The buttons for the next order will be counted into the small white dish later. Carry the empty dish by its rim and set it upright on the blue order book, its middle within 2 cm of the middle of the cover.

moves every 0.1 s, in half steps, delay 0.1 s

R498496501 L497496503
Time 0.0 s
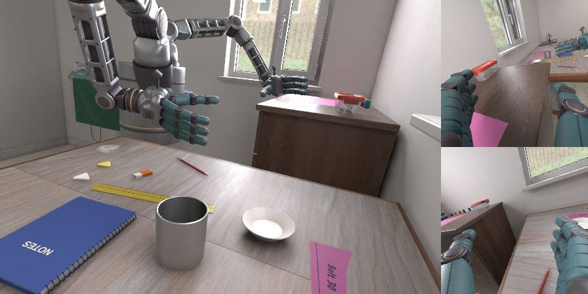C518 R496539462599507492490529405202t500381732i537616735m500616735r463616735e407426437 L595523605507508401404527495202t500620732i537383734m500383734r463383734e518431710

R500496497t500506500i500494500m500494500r500494500
R503498492498502501500t500511500i500489500m500489500r500489500
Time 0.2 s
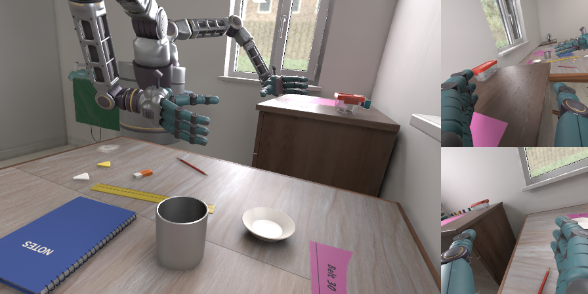C518 R496539462599507492490530405202t500382732i537615735m500615735r463615735e408426437 L595523605507508401404527495202t500620732i537383734m500383734r463383734e518431710

R508498479498504504500t500511500i500489500m500489500r500489500
R515498466498506507500t500509499i500489499m500489499r500489499
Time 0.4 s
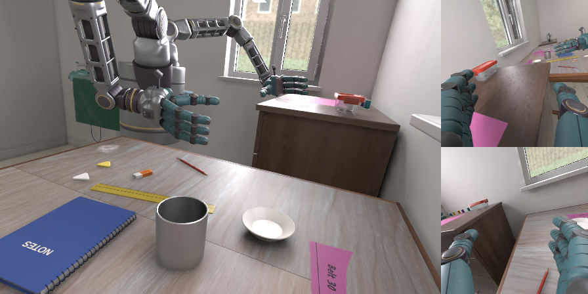C518 R497539460599508491489529405187t500391732i537606735m500606735r463606735e408425437 L595523605507508401404527495202t500620732i537383734m500383734r463383734e518431710

R523498451499508511500t500507499i500489499m500489499r500489499
R530500437498512515500t500506500i500489500m500489500r500489500
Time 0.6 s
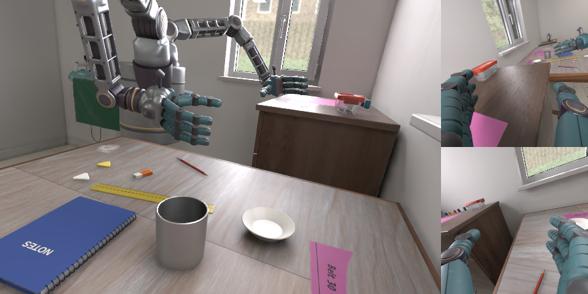C518 R499539456599510489487528405179t500394732i537601735m500601735r463601735e409423438 L595523605508508401404527495202t500620732i537383734m500383734r463383734e518431710

R535502424497516521500t500507500i500495500m500495500r500495500
R540504415495520525500t500508500i500497500m500497500r500497500
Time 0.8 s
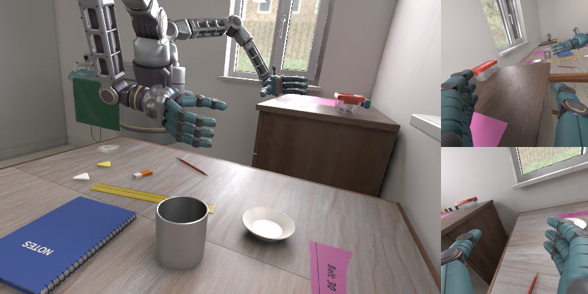C518 R503540449598516485481527406169t500397732i537594734m500594734r463594734e413419439 L595523605508508401404527495202t500620732i537383734m500383734r463383734e518431710

R543504409497522530500t500499500i500498500m500498500r500498500
R543504409496524532500t500508502i500492501m500492501r500492501
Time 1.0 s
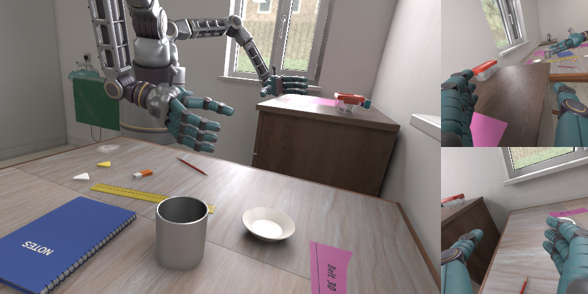C518 R507541439595524478473524407163t500402732i537593735m500593735r463593735e418412441 L595523605508508401404527495202t500620732i537383734m500383734r463383734e518431710

R542504411495524534500t500502500i500499500m500499500r500499500e554428541
R541508414495524534500t500506500i500498500m500498500r500498500
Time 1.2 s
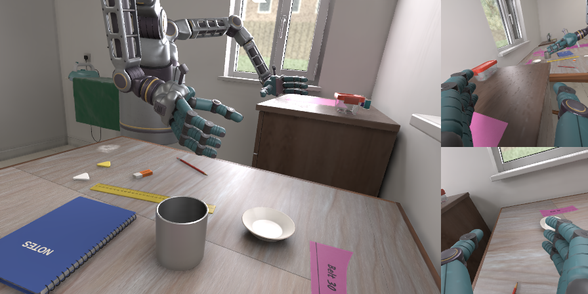C518 R512543429590534471463519409158t500403733i537590735m500590735r463590735e423404445 L595523605508508401404527495202t500620732i537383734m500383734r463383734e518431710

R541510414495526534500t500501499i500503500m500503500r500503500
R541512414496526535500t500500499
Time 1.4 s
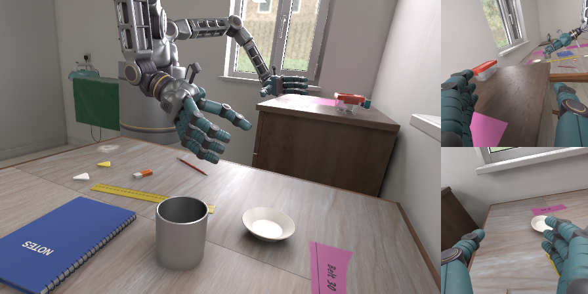C518 R517545419583543464455513412156t500406733i537590735m500590735r463590735e428398449 L595523605508508401404527495202t500620732i537383734m500383734r463383734e518431710

R543516415496524535500 L498498501
R543518415496524535500
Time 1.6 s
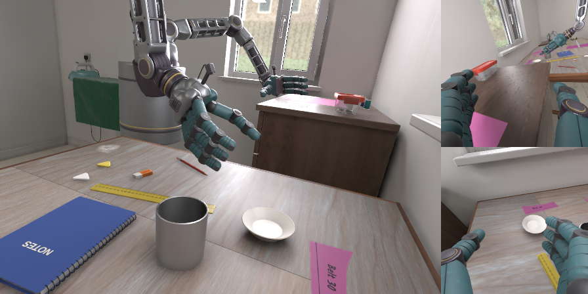C518 R522548407572553455445505417158t500405732i537592735m500592735r463592735e439392454 L595523605508508401404527495202t500620732i537383734m500383734r463383734e518431710

R534516433498520528500e564486524
R521508460499514520500e543494516
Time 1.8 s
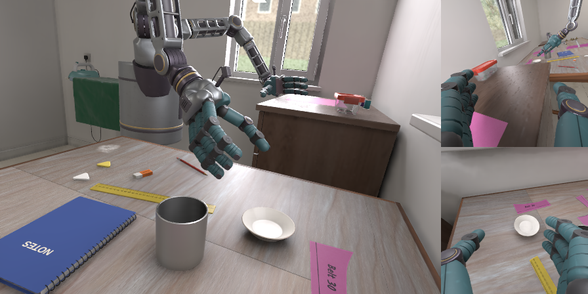C518 R526550400565559451440499420158t500405732i537592735m500592735r463592735e442391455 L595523605508508401404527495202t500620732i537383734m500383734r463383734e518431710

R506504479498508513500e536498511
R505502485498506507500e542500511
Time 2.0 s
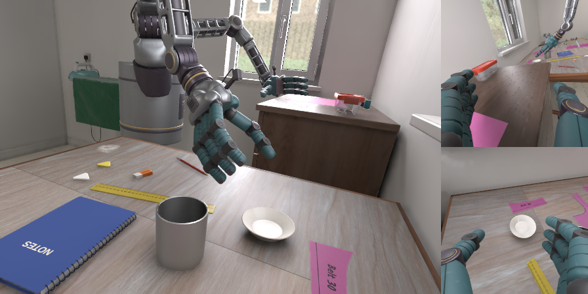C518 R528552396559563449437495422158t500405732i537592735m500592735r463592735e448390457 L595523605508508401404527495202t500620732i537383734m500383734r463383734e517431711

R507504483498506507500e550502515
R508508485499506508500e568502523
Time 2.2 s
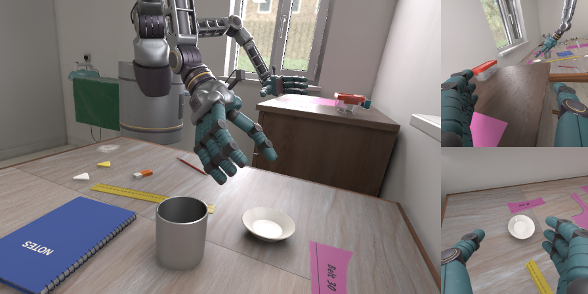C518 R528552395557563448436494423158t500405732i537592735m500592735r463592735e450390458 L594523605508508401404527495202t500620732i537383734m500383734r463383734e517431711

R510506484499506508500e584500533
R510504484499504508500e590502539
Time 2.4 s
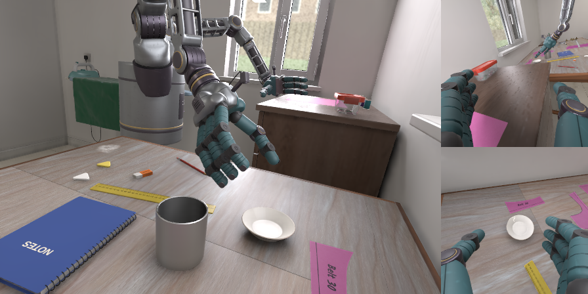C518 R530554393554565447435493424158t500405732i537592735m500592735r463592735e459390461 L595523605508508401404527495202t500620732i537383734m500383734r463383734e517431711

R508502482498506507500e589506542 L497496503
R507506478497508508500e595512545
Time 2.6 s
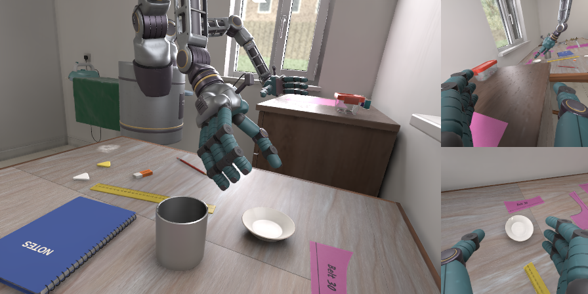C518 R531555390552566447434491425158t500405732i537592735m500592735r463592735e467390465 L595523605508508401404527495202t500620732i537383734m500383734r463383734e517431711

R512512474496508511500e604522550
R516516470498508513500e607528553
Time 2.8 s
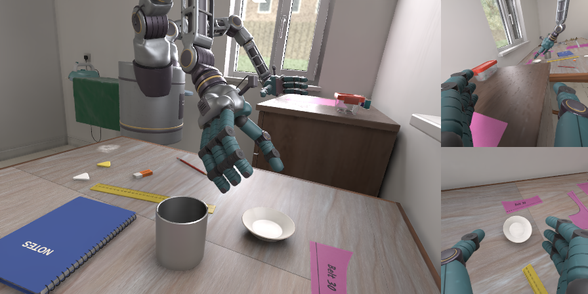C518 R532556388550567445433489426158t500405732i537592735m500592735r463592735e471391467 L594523605508508401404527495202t500620732i537383734m500383734r463383734e517431711

R519516470498508513500e603534551
R516518470496508511500e596540549
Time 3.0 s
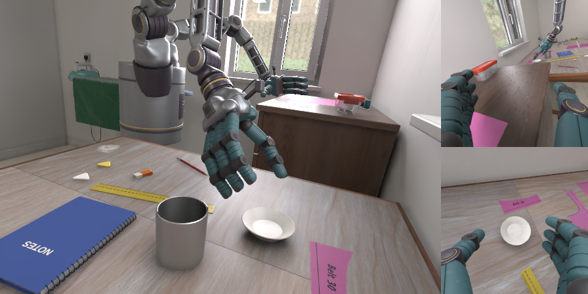C518 R533558385546569445432487427158t500405732i537592735m500592735r463592735e481393471 L595523605508508401404527495202t500620732i537383734m500383734r463383734e517431711

R515522471496508511500e590548546
R515524474498508510500e581550541
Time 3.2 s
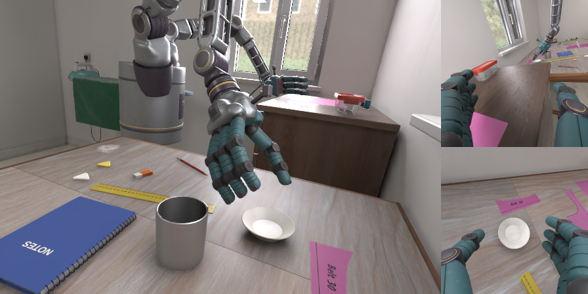C518 R535561381542571444432484429158t500405732i537592735m500592735r463592735e489396475 L595523605508508401404527495202t500620732i537383734m500383734r463383734e517431711

R514520480497508508500e571548536
R509518486e556542528
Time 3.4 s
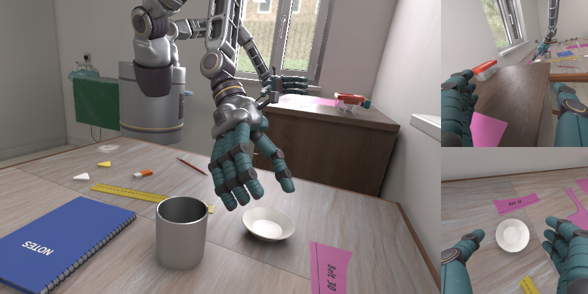C518 R538564378538572442430482431158t500405732i537592735m500592735r463592735e498403480 L595523605508508401404527495202t500620732i537383734m500383734r463383734e517430711

R505514490497504505500
hold
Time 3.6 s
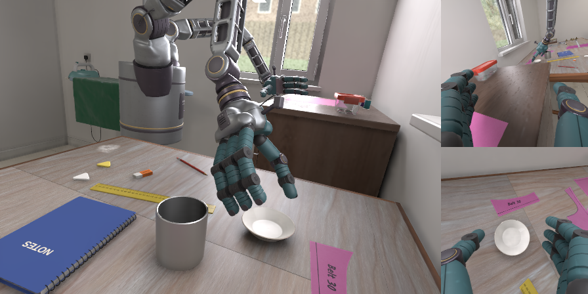C518 R538566377537572442430481431158t500405732i537592735m500592735r463592735e501404481 L595523605508508401404527495202t500620732i537383734m500383734r463383734e517430711

hold
R497496503
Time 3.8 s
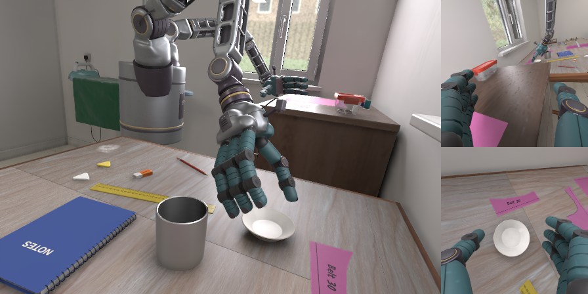C518 R538567376535573441430479432158t500405732i537592735m500592735r463592735e503406482 L595523605508508401404527495202t500620732i537383734m500383734r463383734e517431711

hold
hold
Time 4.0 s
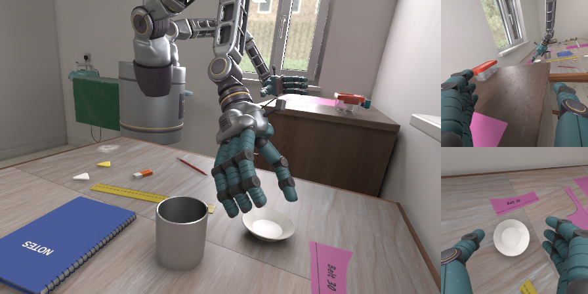C518 R538567377535573441430479432158t500405732i537592735m500592735r463592735e503406482 L595523605507508401404527495202t500620732i537383734m500383734r463383734e517431711

hold
R497494503
R494492502
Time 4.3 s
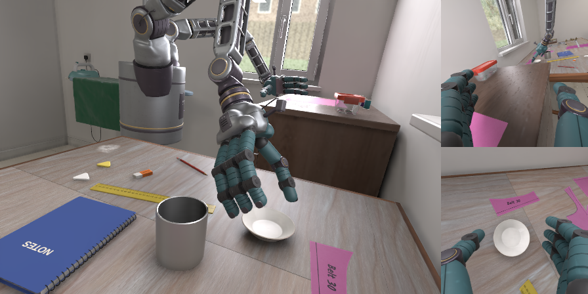C518 R539567377535573441430479432158t500405732i537592735m500592735r463592735e503406482 L595523605507508401404527495202t500620732i537383734m500383734r463383734e517431711

hold
hold
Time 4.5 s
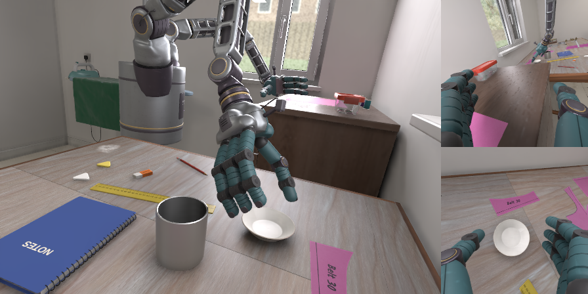C518 R538566377535573441429479432158t500405732i537592735m500592735r463592735e503406482 L595523605507508401404527495202t500620732i537383734m500383734r463383734e517431711

hold
R505506496t500505500i500497500m500497500r500497500e515520505
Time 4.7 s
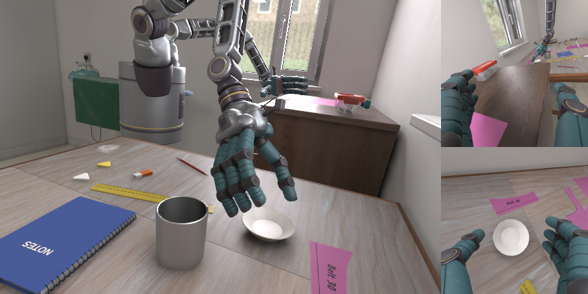C518 R538566377535573441430479432158t500405732i537592735m500592735r463592735e503406482 L595523605507508401404527495202t500620732i537383734m500383734r463383734e517431711

R509516492501500502500t500511500i500492500m500492500r500492500e525534507
R514526488503500503500t500512500i500489500m500489500r500489500e531544508
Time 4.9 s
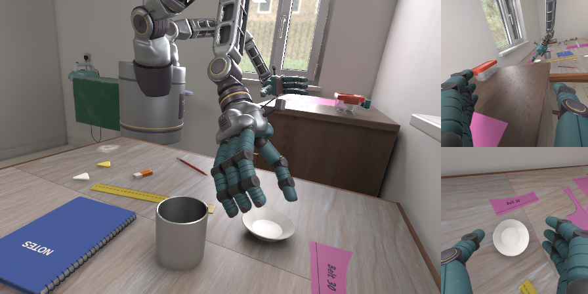C518 R539568376535573441430479432155t500407732i537591735m500591735r463591735e505409483 L595523605507508401404527495202t500620732i537383734m500383734r463383734e517431711

R511528485t500509500i500489500m500489500r500489500e532548506
R508530488503502500500t500506500i500489500m500489500r500489500e532550506
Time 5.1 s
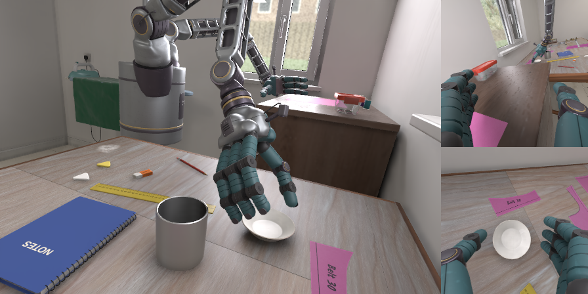C518 R541571374534574442430479432140t500415732i537583735m500583735r463583735e507413483 L595523605508508401404527495202t500620732i537383734m500383734r463383734e517431711

R503528492t500504500i500489500m500489500r500489500e530546511
R503520497500500500500t500505500i500489500m500489500r500489500e527540513
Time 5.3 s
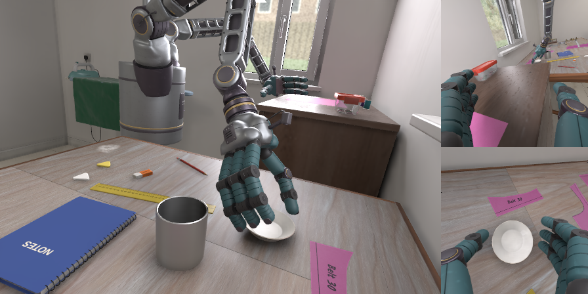C518 R541574373534575443429480432133t500417732i537579735m500579735r463579735e509415483 L595523605508508401404527495202t500620732i537383734m500383734r463383734e517431711

R498512501t500507500i500489500m500489500r500489500e524532516
R498502501t500509500i500495500m500495500r500495500
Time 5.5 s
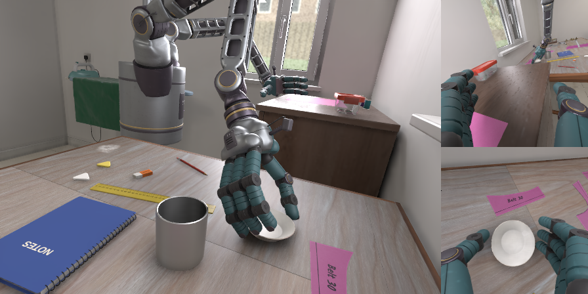C518 R542577372534575443429480432124t500419732i537572735m500572735r463572735e511419484 L595523605508508401404527495202t500620732i537383734m500383734r463383734e517431711

Rt500509500i500495500m500495500r500502500
Rt500510500i500497500m500497500r500505500
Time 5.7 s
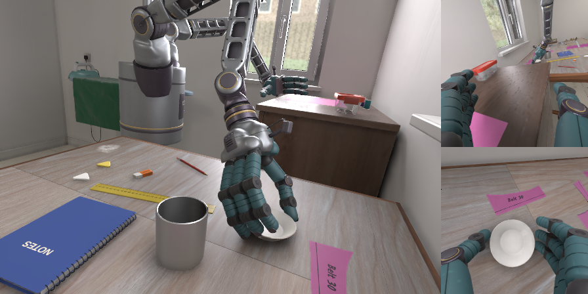C518 R542578372534575443429480432114t500424732i537566735m500566735r463567735e512421485 L595523605508508401404527495202t500620732i537383734m500383734r463383734e517431711

Rt500505500i500495499m500495499r500493499
Rt500513499i500491499m500491499r500483499
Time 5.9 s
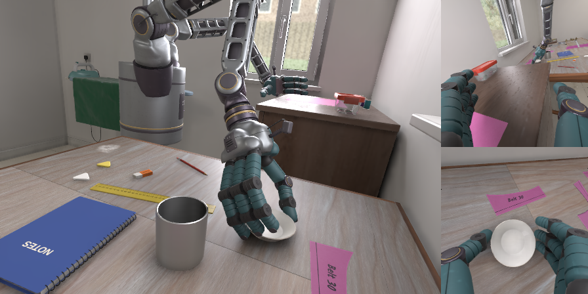C518 R542578372534575443429480432107t500429732i537564735m500564735r463571735e513421485 L595523605507508401404527495202t500620732i537383734m500383734r463383734e517431711

Rt500521498i500487499m500487499r500477498
Rt500520498i500490499m500490499r500481498
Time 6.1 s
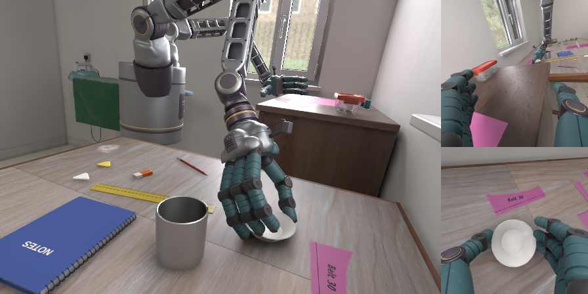C518 R542578372534575443430480432104t500429732i537561734m500561734r463569735e513421485 L595523605507508401404527495202t500620732i537383734m500383734r463383734e517431711

Rt500522497i500489499m500489499r500478498
Rt500516499i500495500m500495500r500479499
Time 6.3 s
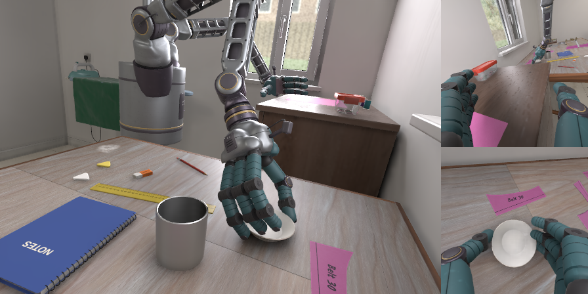C518 R542578372534575443430480432093t500432732i537553734m500553734r463570735e513421485 L595523605507508401404527495202t500620732i537383734m500383734r463383734e517431711

Rt500508499i500500501m500500501r500481499
Rt500505500i500504501m500504501r500482499
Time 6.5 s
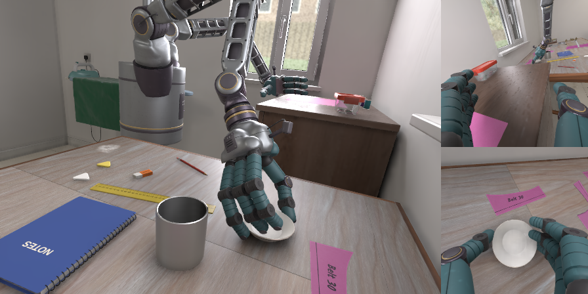C518 R542578372534575443430480432087t500433731i537548733m500548733r463571735e513421485 L595523605507508401404527495202t500620732i537383734m500383734r463383734e517431711

Rt500503500i500505500m500505500r500484499
R497488503t500502500i500505500m500505500
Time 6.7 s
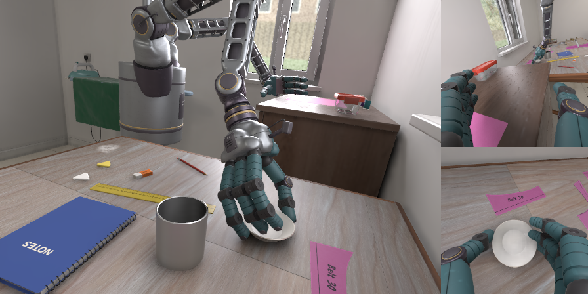C518 R542578372534575443429480432090t500432731i537550734m500550734r463570735e513421485 L595523605507508401404527495202t500620732i537383734m500383734r463383734e517431711

R497480503t500502500r500487499e506496510
R496468501i500503501m500503501r500488500
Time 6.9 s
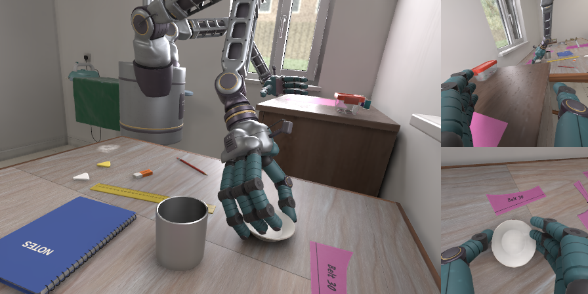C518 R542577372534575443429480432096t500429732i537554734m500554734r463568735e513420486 L595523605507508401404527495202t500620732i537383734m500383734r463383734e517431711

R493458501
R487452501t500506500i500501500m500501500r500488500
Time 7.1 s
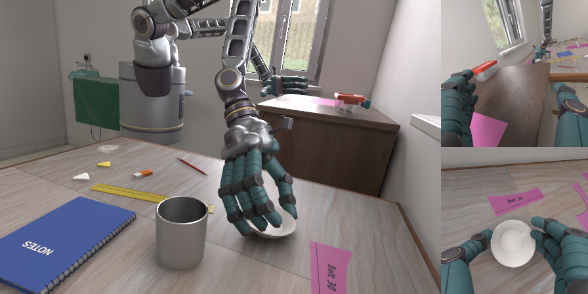C518 R542575372534575443430480432098t500428732i537555734m500555734r463567735e513419486 L595523605507508401404527495202t500620732i537383734m500383734r463383734e517431711

R484454500t500508500i500498499m500498499r500486499
R487466501t500509500
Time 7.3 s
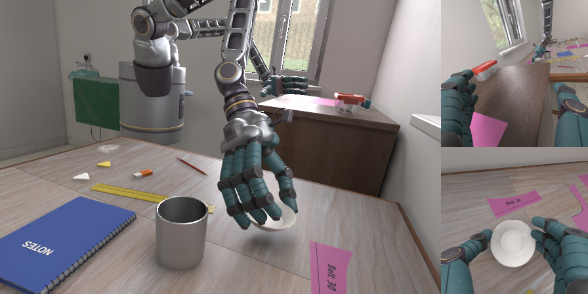C518 R541570372534575443429480432100t500428732i537556735m500556735r463567735e511415487 L595523605507508401404527495202t500620732i537383734m500383734r463383734e517431711

R490478501i500498500m500498500
R494488500r500487499
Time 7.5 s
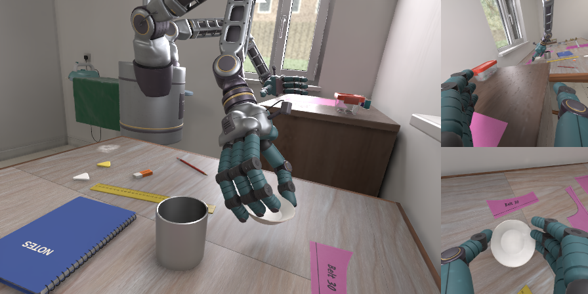C518 R539567372534575443429480432098t500428732i537554734m500554734r463567735e510411487 L595523605507508401404527495202t500620732i537383734m500383734r463383734e517431711

hold
Rt500508500r500488499
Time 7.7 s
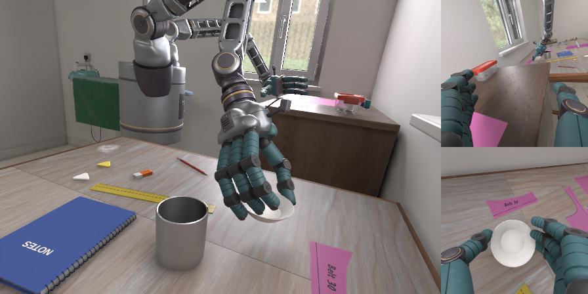C518 R539566372534575443430480432097t500428732i537554734m500554734r463567735e509410487 L595523605507508401404527495202t500620732i537383734m500383734r463383734e517431711

Rt500507500i500501500m500501500
R498494504t500506500
R494490508i500502500m500502500r500489499
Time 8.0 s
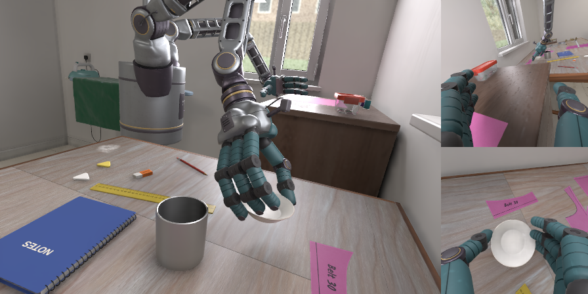C518 R539566372534575443430480432097t500428732i537554734m500554734r463567735e509410487 L595523605507508401404527495202t500620732i537383734m500383734r463383734e517431711

R489484512t500505500
R482476519t500506500i500501500m500501500
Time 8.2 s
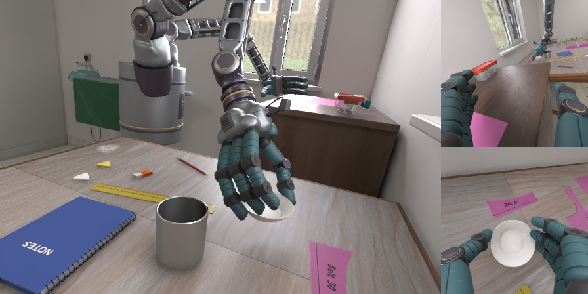C518 R538565373534575443429480432098t500428732i537555734m500555734r463567735e509409487 L595523605507508401404527495202t500620732i537383734m500383734r463383734e517431711

R474470525t500507500r500488499
R463460530500502500500t500508500i500499500m500499500r500487499
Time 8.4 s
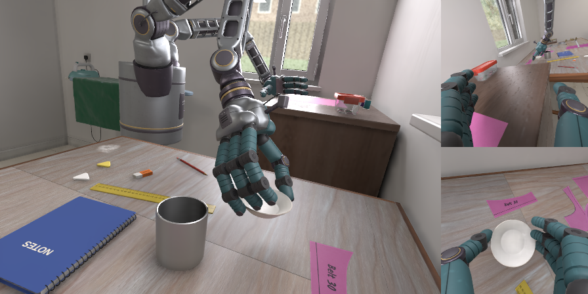C518 R536563375534575443430480432099t500428732i537555734m500555734r463567735e508406489 L595523605507508401404527495202t500620732i537383734m500383734r463383734e517431711

R452454536500504500500t500509500
R438450541501506502500e481446524
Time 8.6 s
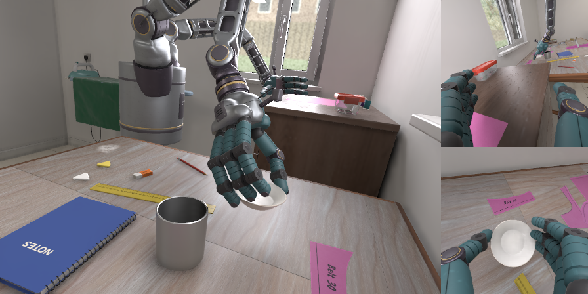C518 R532559378534574442429480433098t500428732i537555734m500555734r463567735e507401492 L595523605507508401404527495202t500620732i537383734m500383734r463383734e517431711

R426446540500508500500e474442522
R417446535500510500500t500508500
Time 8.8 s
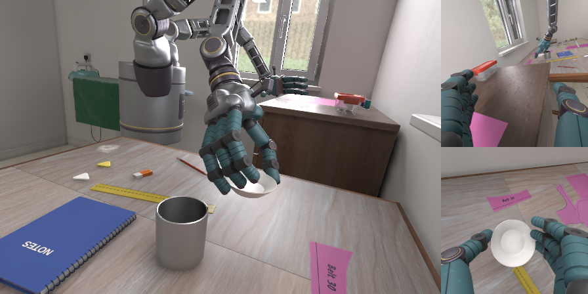C518 R527555381532575442428480434098t500428732i537554734m500554734r463567735e506398493 L595523605507508401404527495202t500620732i537383734m500383734r463383734e517431711

R409452529501510502500r500488499e481458524
R404458518501512502500t500507500e489472520
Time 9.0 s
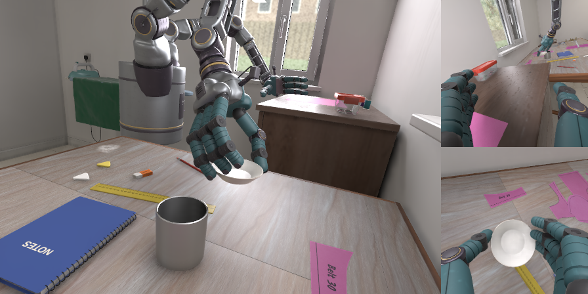C518 R519550385531574440426480436098t500428732i537554734m500554734r463567735e503392496 L595523605507508401404527495202t500620732i537383734m500383734r463383734e518431711

R402464509500514500500e484476509
R397472497500514500500e478480493
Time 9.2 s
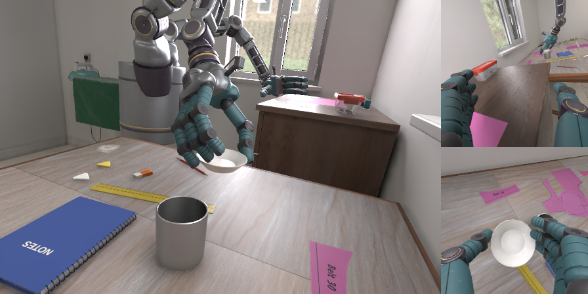C518 R509545387528574439423480439098t500428732i537554734m500554734r463567735e501388498 L595523605507508401404527495202t500620732i537383734m500383734r463383734e517431711

R396478490501514502500e474486483
R394486481501516502500e475494474
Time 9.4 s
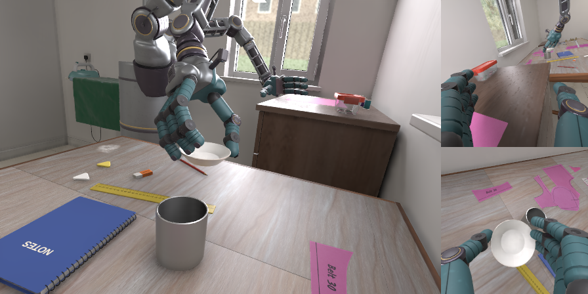C518 R499543387526574438420480443098t500428732i537554734m500554734r463567735e498385497 L595523605507508401404527495202t500620732i537383734m500383734r463383734e518431710

R397492473500516500500e477502467
R400498468500516500500e480512462
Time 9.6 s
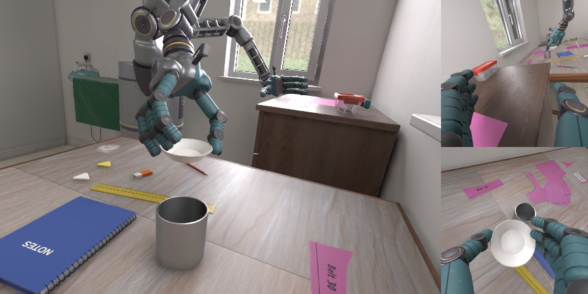C518 R488541385522575437417480447098t500428732i537554734m500554734r463567735e495384495 L595523605507508401404527495202t500620732i537383734m500383734r463383734e518431710

R403504462500514503500e482520458
R407512457500514503500
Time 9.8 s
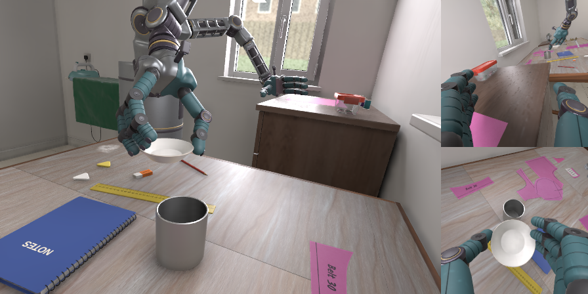C518 R477542381519574436415480452098t500428732i537554734m500554734r463567735e492385490 L595523605507508401404527495202t500620732i537383734m500383734r463383734e518431710

R408518455501514502500
R413526452500512500500
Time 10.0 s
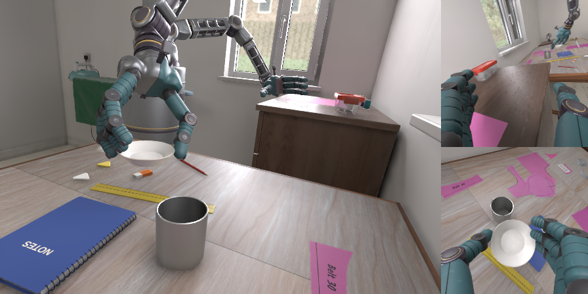C518 R467543376515575435413480456098t500428732i537554734m500554734r463567735e490387485 L595523605507508401404527495202t500620732i537383734m500383734r463383734e518431710

R417532450498512501500
R424540449498510501500
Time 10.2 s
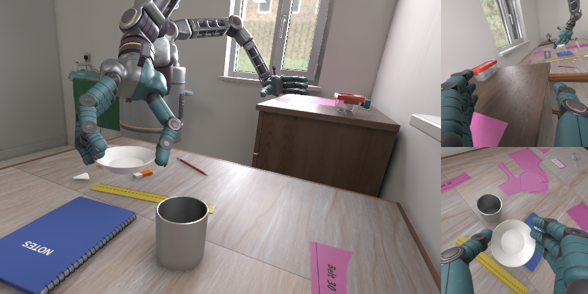C518 R456548369512575435410480460098t500428732i537554734m500554734r463567735e487395475 L595523605507508401404527495202t500620732i537383734m500383734r463383734e517431711

R430548450498508501500
R438554456498506501500
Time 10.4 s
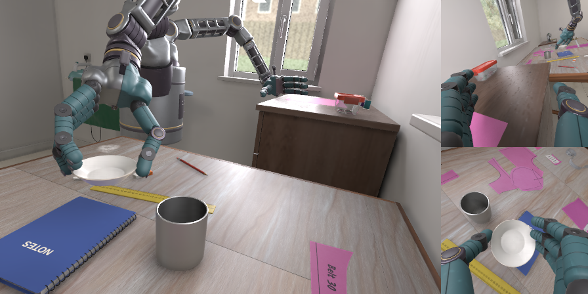C518 R450551365510575434409480463098t500428732i537554734m500554734r463567735e486398472 L595523605507508401404527495202t500620732i537383734m500383734r463383734e517431710

R450556464e492572451
R466552474e496564461
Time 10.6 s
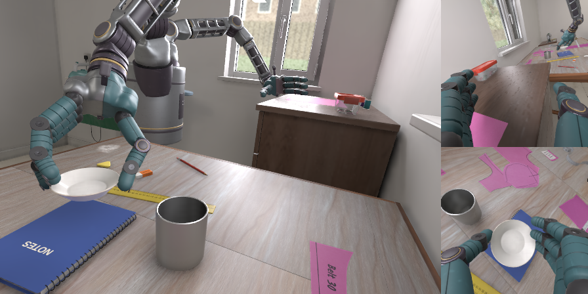C518 R442559359509575434408480465098t500428732i537554734m500554734r463567735e484410463 L595523605507508401404527495202t500620732i537383734m500383734r463383734e517431711

R477546483e502560472
R488536492e510550484
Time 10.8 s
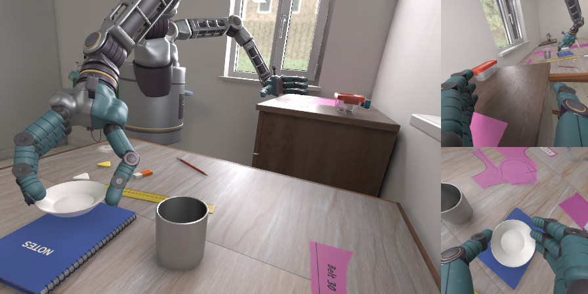C518 R439564356509575434408480465098t500428732i537554734m500554734r463567735e483413460 L595523605507508401404527495202t500620732i537383734m500383734r463383734e517431711

R493526495e511540491
R497518500
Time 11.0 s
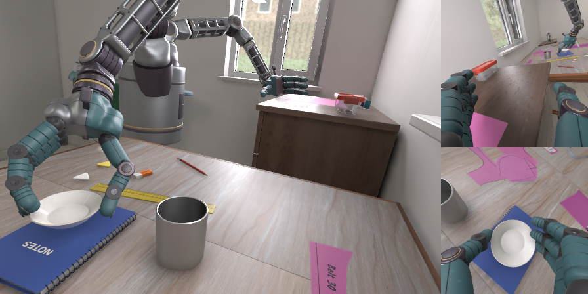C518 R437569355509575434408480465098t500428732i537554734m500554734r463567735e483418458 L595523605507508401404527495202t500620732i537383734m500383734r463383734e517431711

R498516501
R498510501
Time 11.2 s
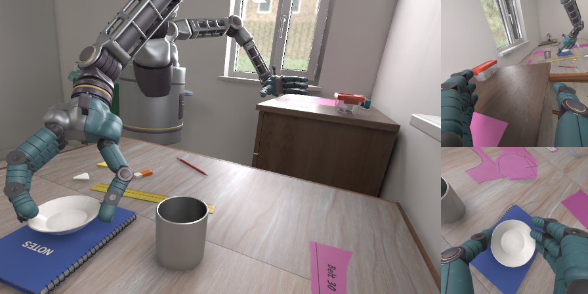C518 R437571354508575434408480465098t500428732i537554734m500554734r463567735e484421457 L595523605507508401404527495202t500620732i537383734m500383734r463383734e517431711

R498508501
hold
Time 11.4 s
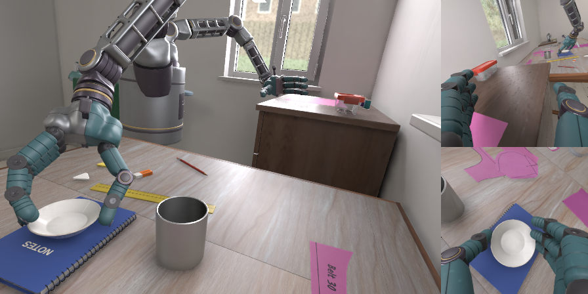C518 R437573354508574434408479465098t500428732i537554734m500554734r463567735e484423457 L595523605507508401404527495202t500620732i537383734m500383734r463383734e517431711

hold
hold
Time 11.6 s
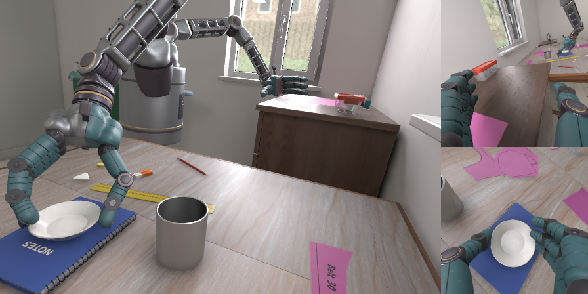C518 R437574354508574434408479465098t500428732i537554734m500554734r463567735e484424457 L595523605507508401404527495202t500620732i537383734m500383734r463383734e517431711

hold
hold
R500496503
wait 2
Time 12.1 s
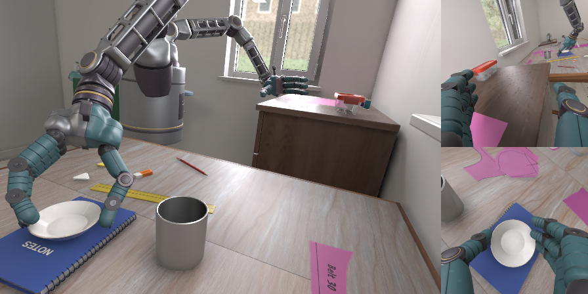C518 R437574354508574434408479465098t500428732i537554734m500554734r463567735e485424457 L595523605507508401404527495202t500620732i537383734m500383734r463383734e517431711

hold
Rt500503500r500494500
R498494501t500499500r500499500
Ri500501500m500501500r500501500
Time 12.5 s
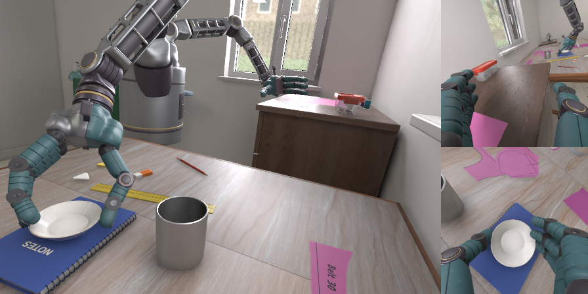C518 R437574354508574434408479465098t500428732i537554734m500554734r463568735e485424457 L595523605507508401404527495202t500620732i537383734m500383734r463383734e517431711

Rt500498500i500502500m500502500r500502500
Rt500498500i500503500m500503500r500502500
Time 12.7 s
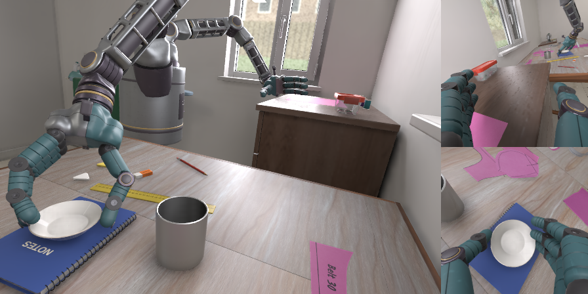C518 R437573354508575434408479466100t500427732i537555734m500555734r463569735e485423457 L595523605507508401404527495202t500620732i537383734m500383734r463383734e517431711

Rt500497500i500504500m500504500r500503500
Rt500492500i500513500m500513500r500509500
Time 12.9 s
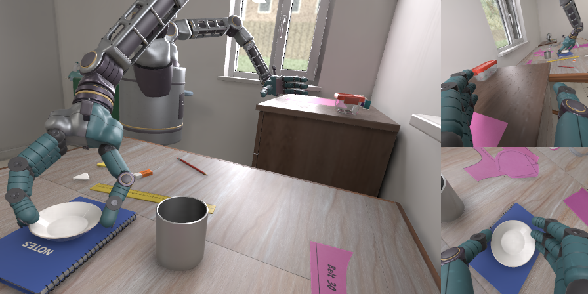C518 R437573354508574434408479466102t500426732i537556734m500556734r463570735e485423457 L595523605507508401404527495202t500620732i537383734m500383734r463383734e517431711

Rt500492500i500519500m500519500r500509499
Rt500495500r500506499
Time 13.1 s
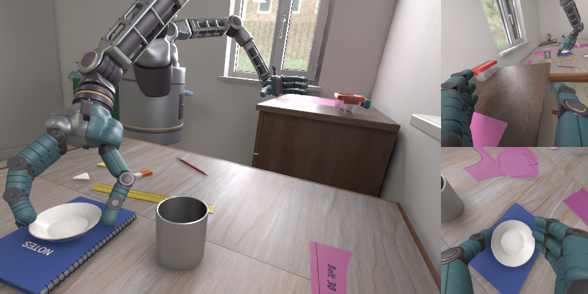C518 R437573354508574434408479465112t500422732i537563734m500563734r463574735e485423457 L595523605507508401404527495202t500620732i537383734m500383734r463383734e517431711

Rt500500499i500509500m500509500r500501500
Rt500503500r500498500
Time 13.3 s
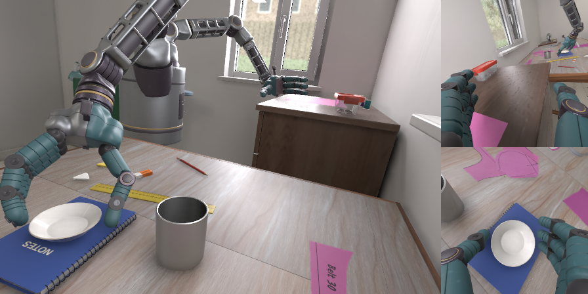C518 R437573354508574434408479466126t500420732i537575734m500575734r463577735e485423457 L595523605507508401404527495202t500620732i537383734m500383734r463383734e517431711

hold
R497492503
R497486503
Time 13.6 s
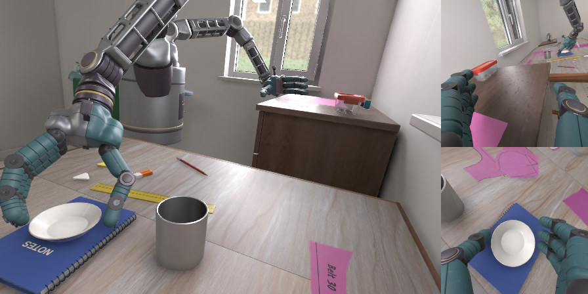C518 R437573354508574434408479466125t500422732i537575734m500575734r463576735e485423457 L595523605507508401404527495202t500620732i537383734m500383734r463383734e517431711

R497474503
R498462504
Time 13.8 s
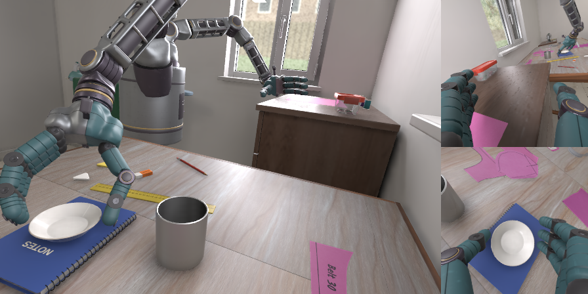C518 R437572354508574434408479465125t500422732i537575734m500575734r463576735e485423457 L595523605507508401404527495202t500620732i537383734m500383734r463383734e517431711

R498448510
R495436518499500498500
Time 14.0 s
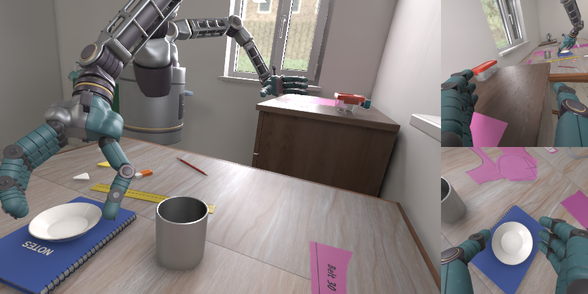C518 R437566355508574434408479466125t500422732i537575734m500575734r463576735e484417459 L595523605507508401404527495202t500620732i537383734m500383734r463383734e517431711

R494428532
R492430549496500498500
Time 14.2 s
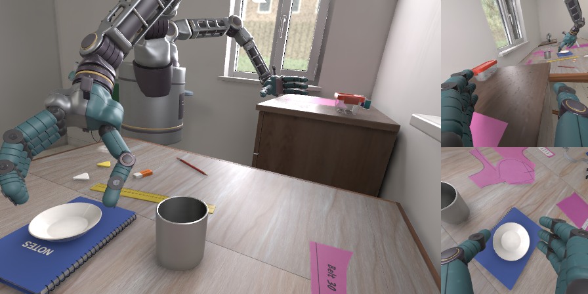C518 R437561357508574433408479466125t500422732i537575734m500575734r463576735e483413460 L595523605507508401404527495202t500620732i537383734m500383734r463383734e517431711

R492436558494500500500
R492446560494500500500
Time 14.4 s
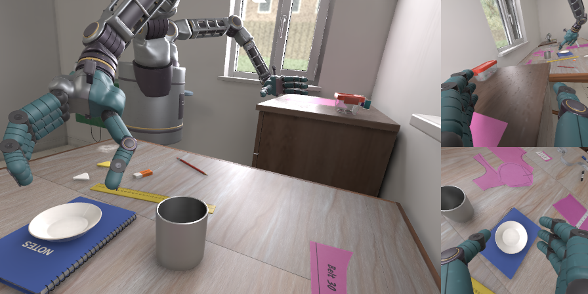C518 R436554363508573432408479466125t500422732i537575734m500575734r463576735e483406464 L595523605507508401404527495202t500620732i537383734m500383734r463383734e517431711

R492458555496500498500
R491470548
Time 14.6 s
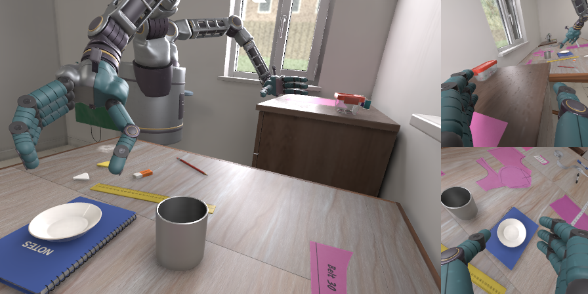C518 R436549369508572431408478467125t500422732i537575734m500575734r463576735e484401468 L595523605507508401404527495202t500620732i537383734m500383734r463383734e517431711

R493478535
R497484524e495482510
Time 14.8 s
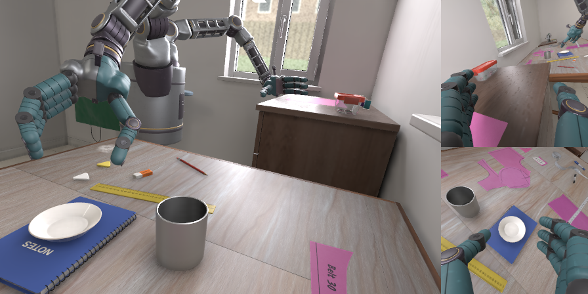C518 R435546374508571430408478467125t500422732i537575734m500575734r463576735e484396472 L595523605507508401404527495202t500620732i537383734m500383734r463383734e518431710

R496490514e497490505
Re498498501
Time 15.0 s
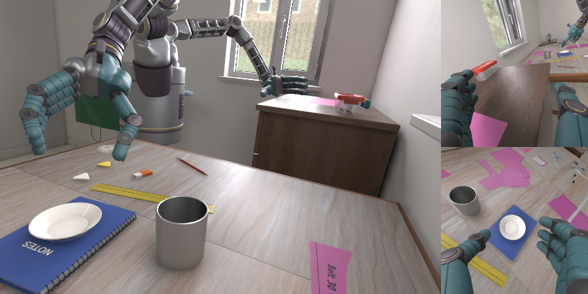C518 R435545375508571430408478467125t500422732i537575734m500575734r463576735e484395472 L595523605507508401404527495202t500620732i537383734m500383734r463383734e518431710

hold
hold
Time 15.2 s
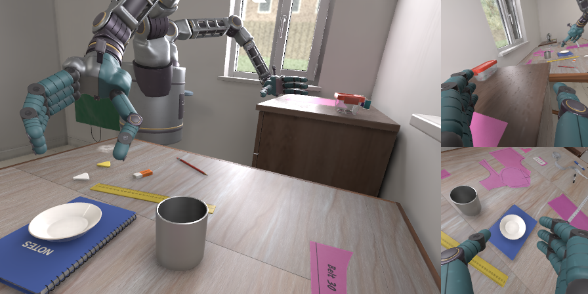C518 R435545375509571430408479467125t500422732i537575734m500575734r463576735e484395472 L595523605507508401404527495202t500620732i537383734m500383734r463383734e518431710

R497496503
hold
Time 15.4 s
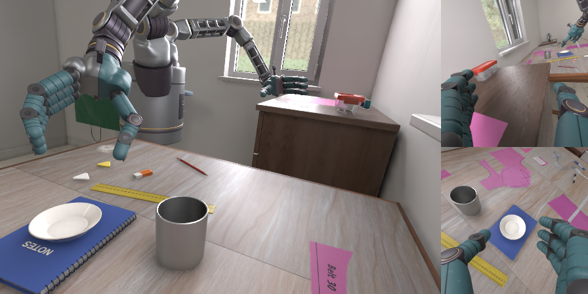C518 R435545375509571430408479467125t500422732i537575734m500575734r463576735e484395472 L595523605507508401404527495202t500620732i537383734m500383734r463383734e518431710

hold
R497496503
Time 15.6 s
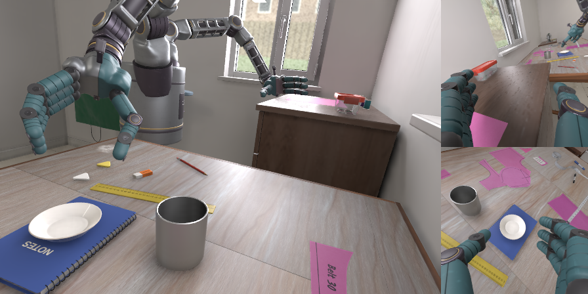C518 R435545375509571430408479467125t500422732i537575734m500575734r463576735e484395472 L595523605507508401404527495202t500620732i537383734m500383734r463383734e518431710

hold
hold
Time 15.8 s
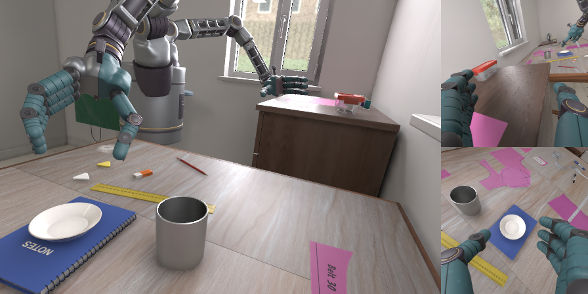C518 R435545376509571430408479467125t500422732i537575734m500575734r463576735e483395472 L595523605507508401404527495202t500620732i537383734m500383734r463383734e518431710

R497496503
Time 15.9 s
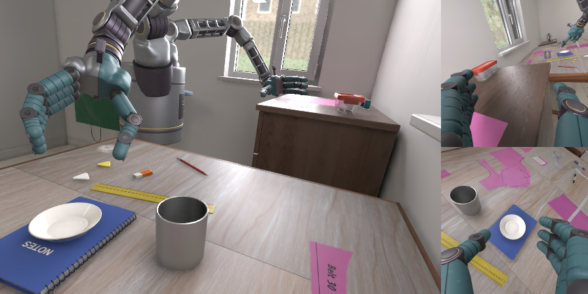C518 R435545376509571430408479467125t500422732i537575734m500575734r463576735e483395472 L595523605507508401404527495202t500620732i537383734m500383734r463383734e518431710

done
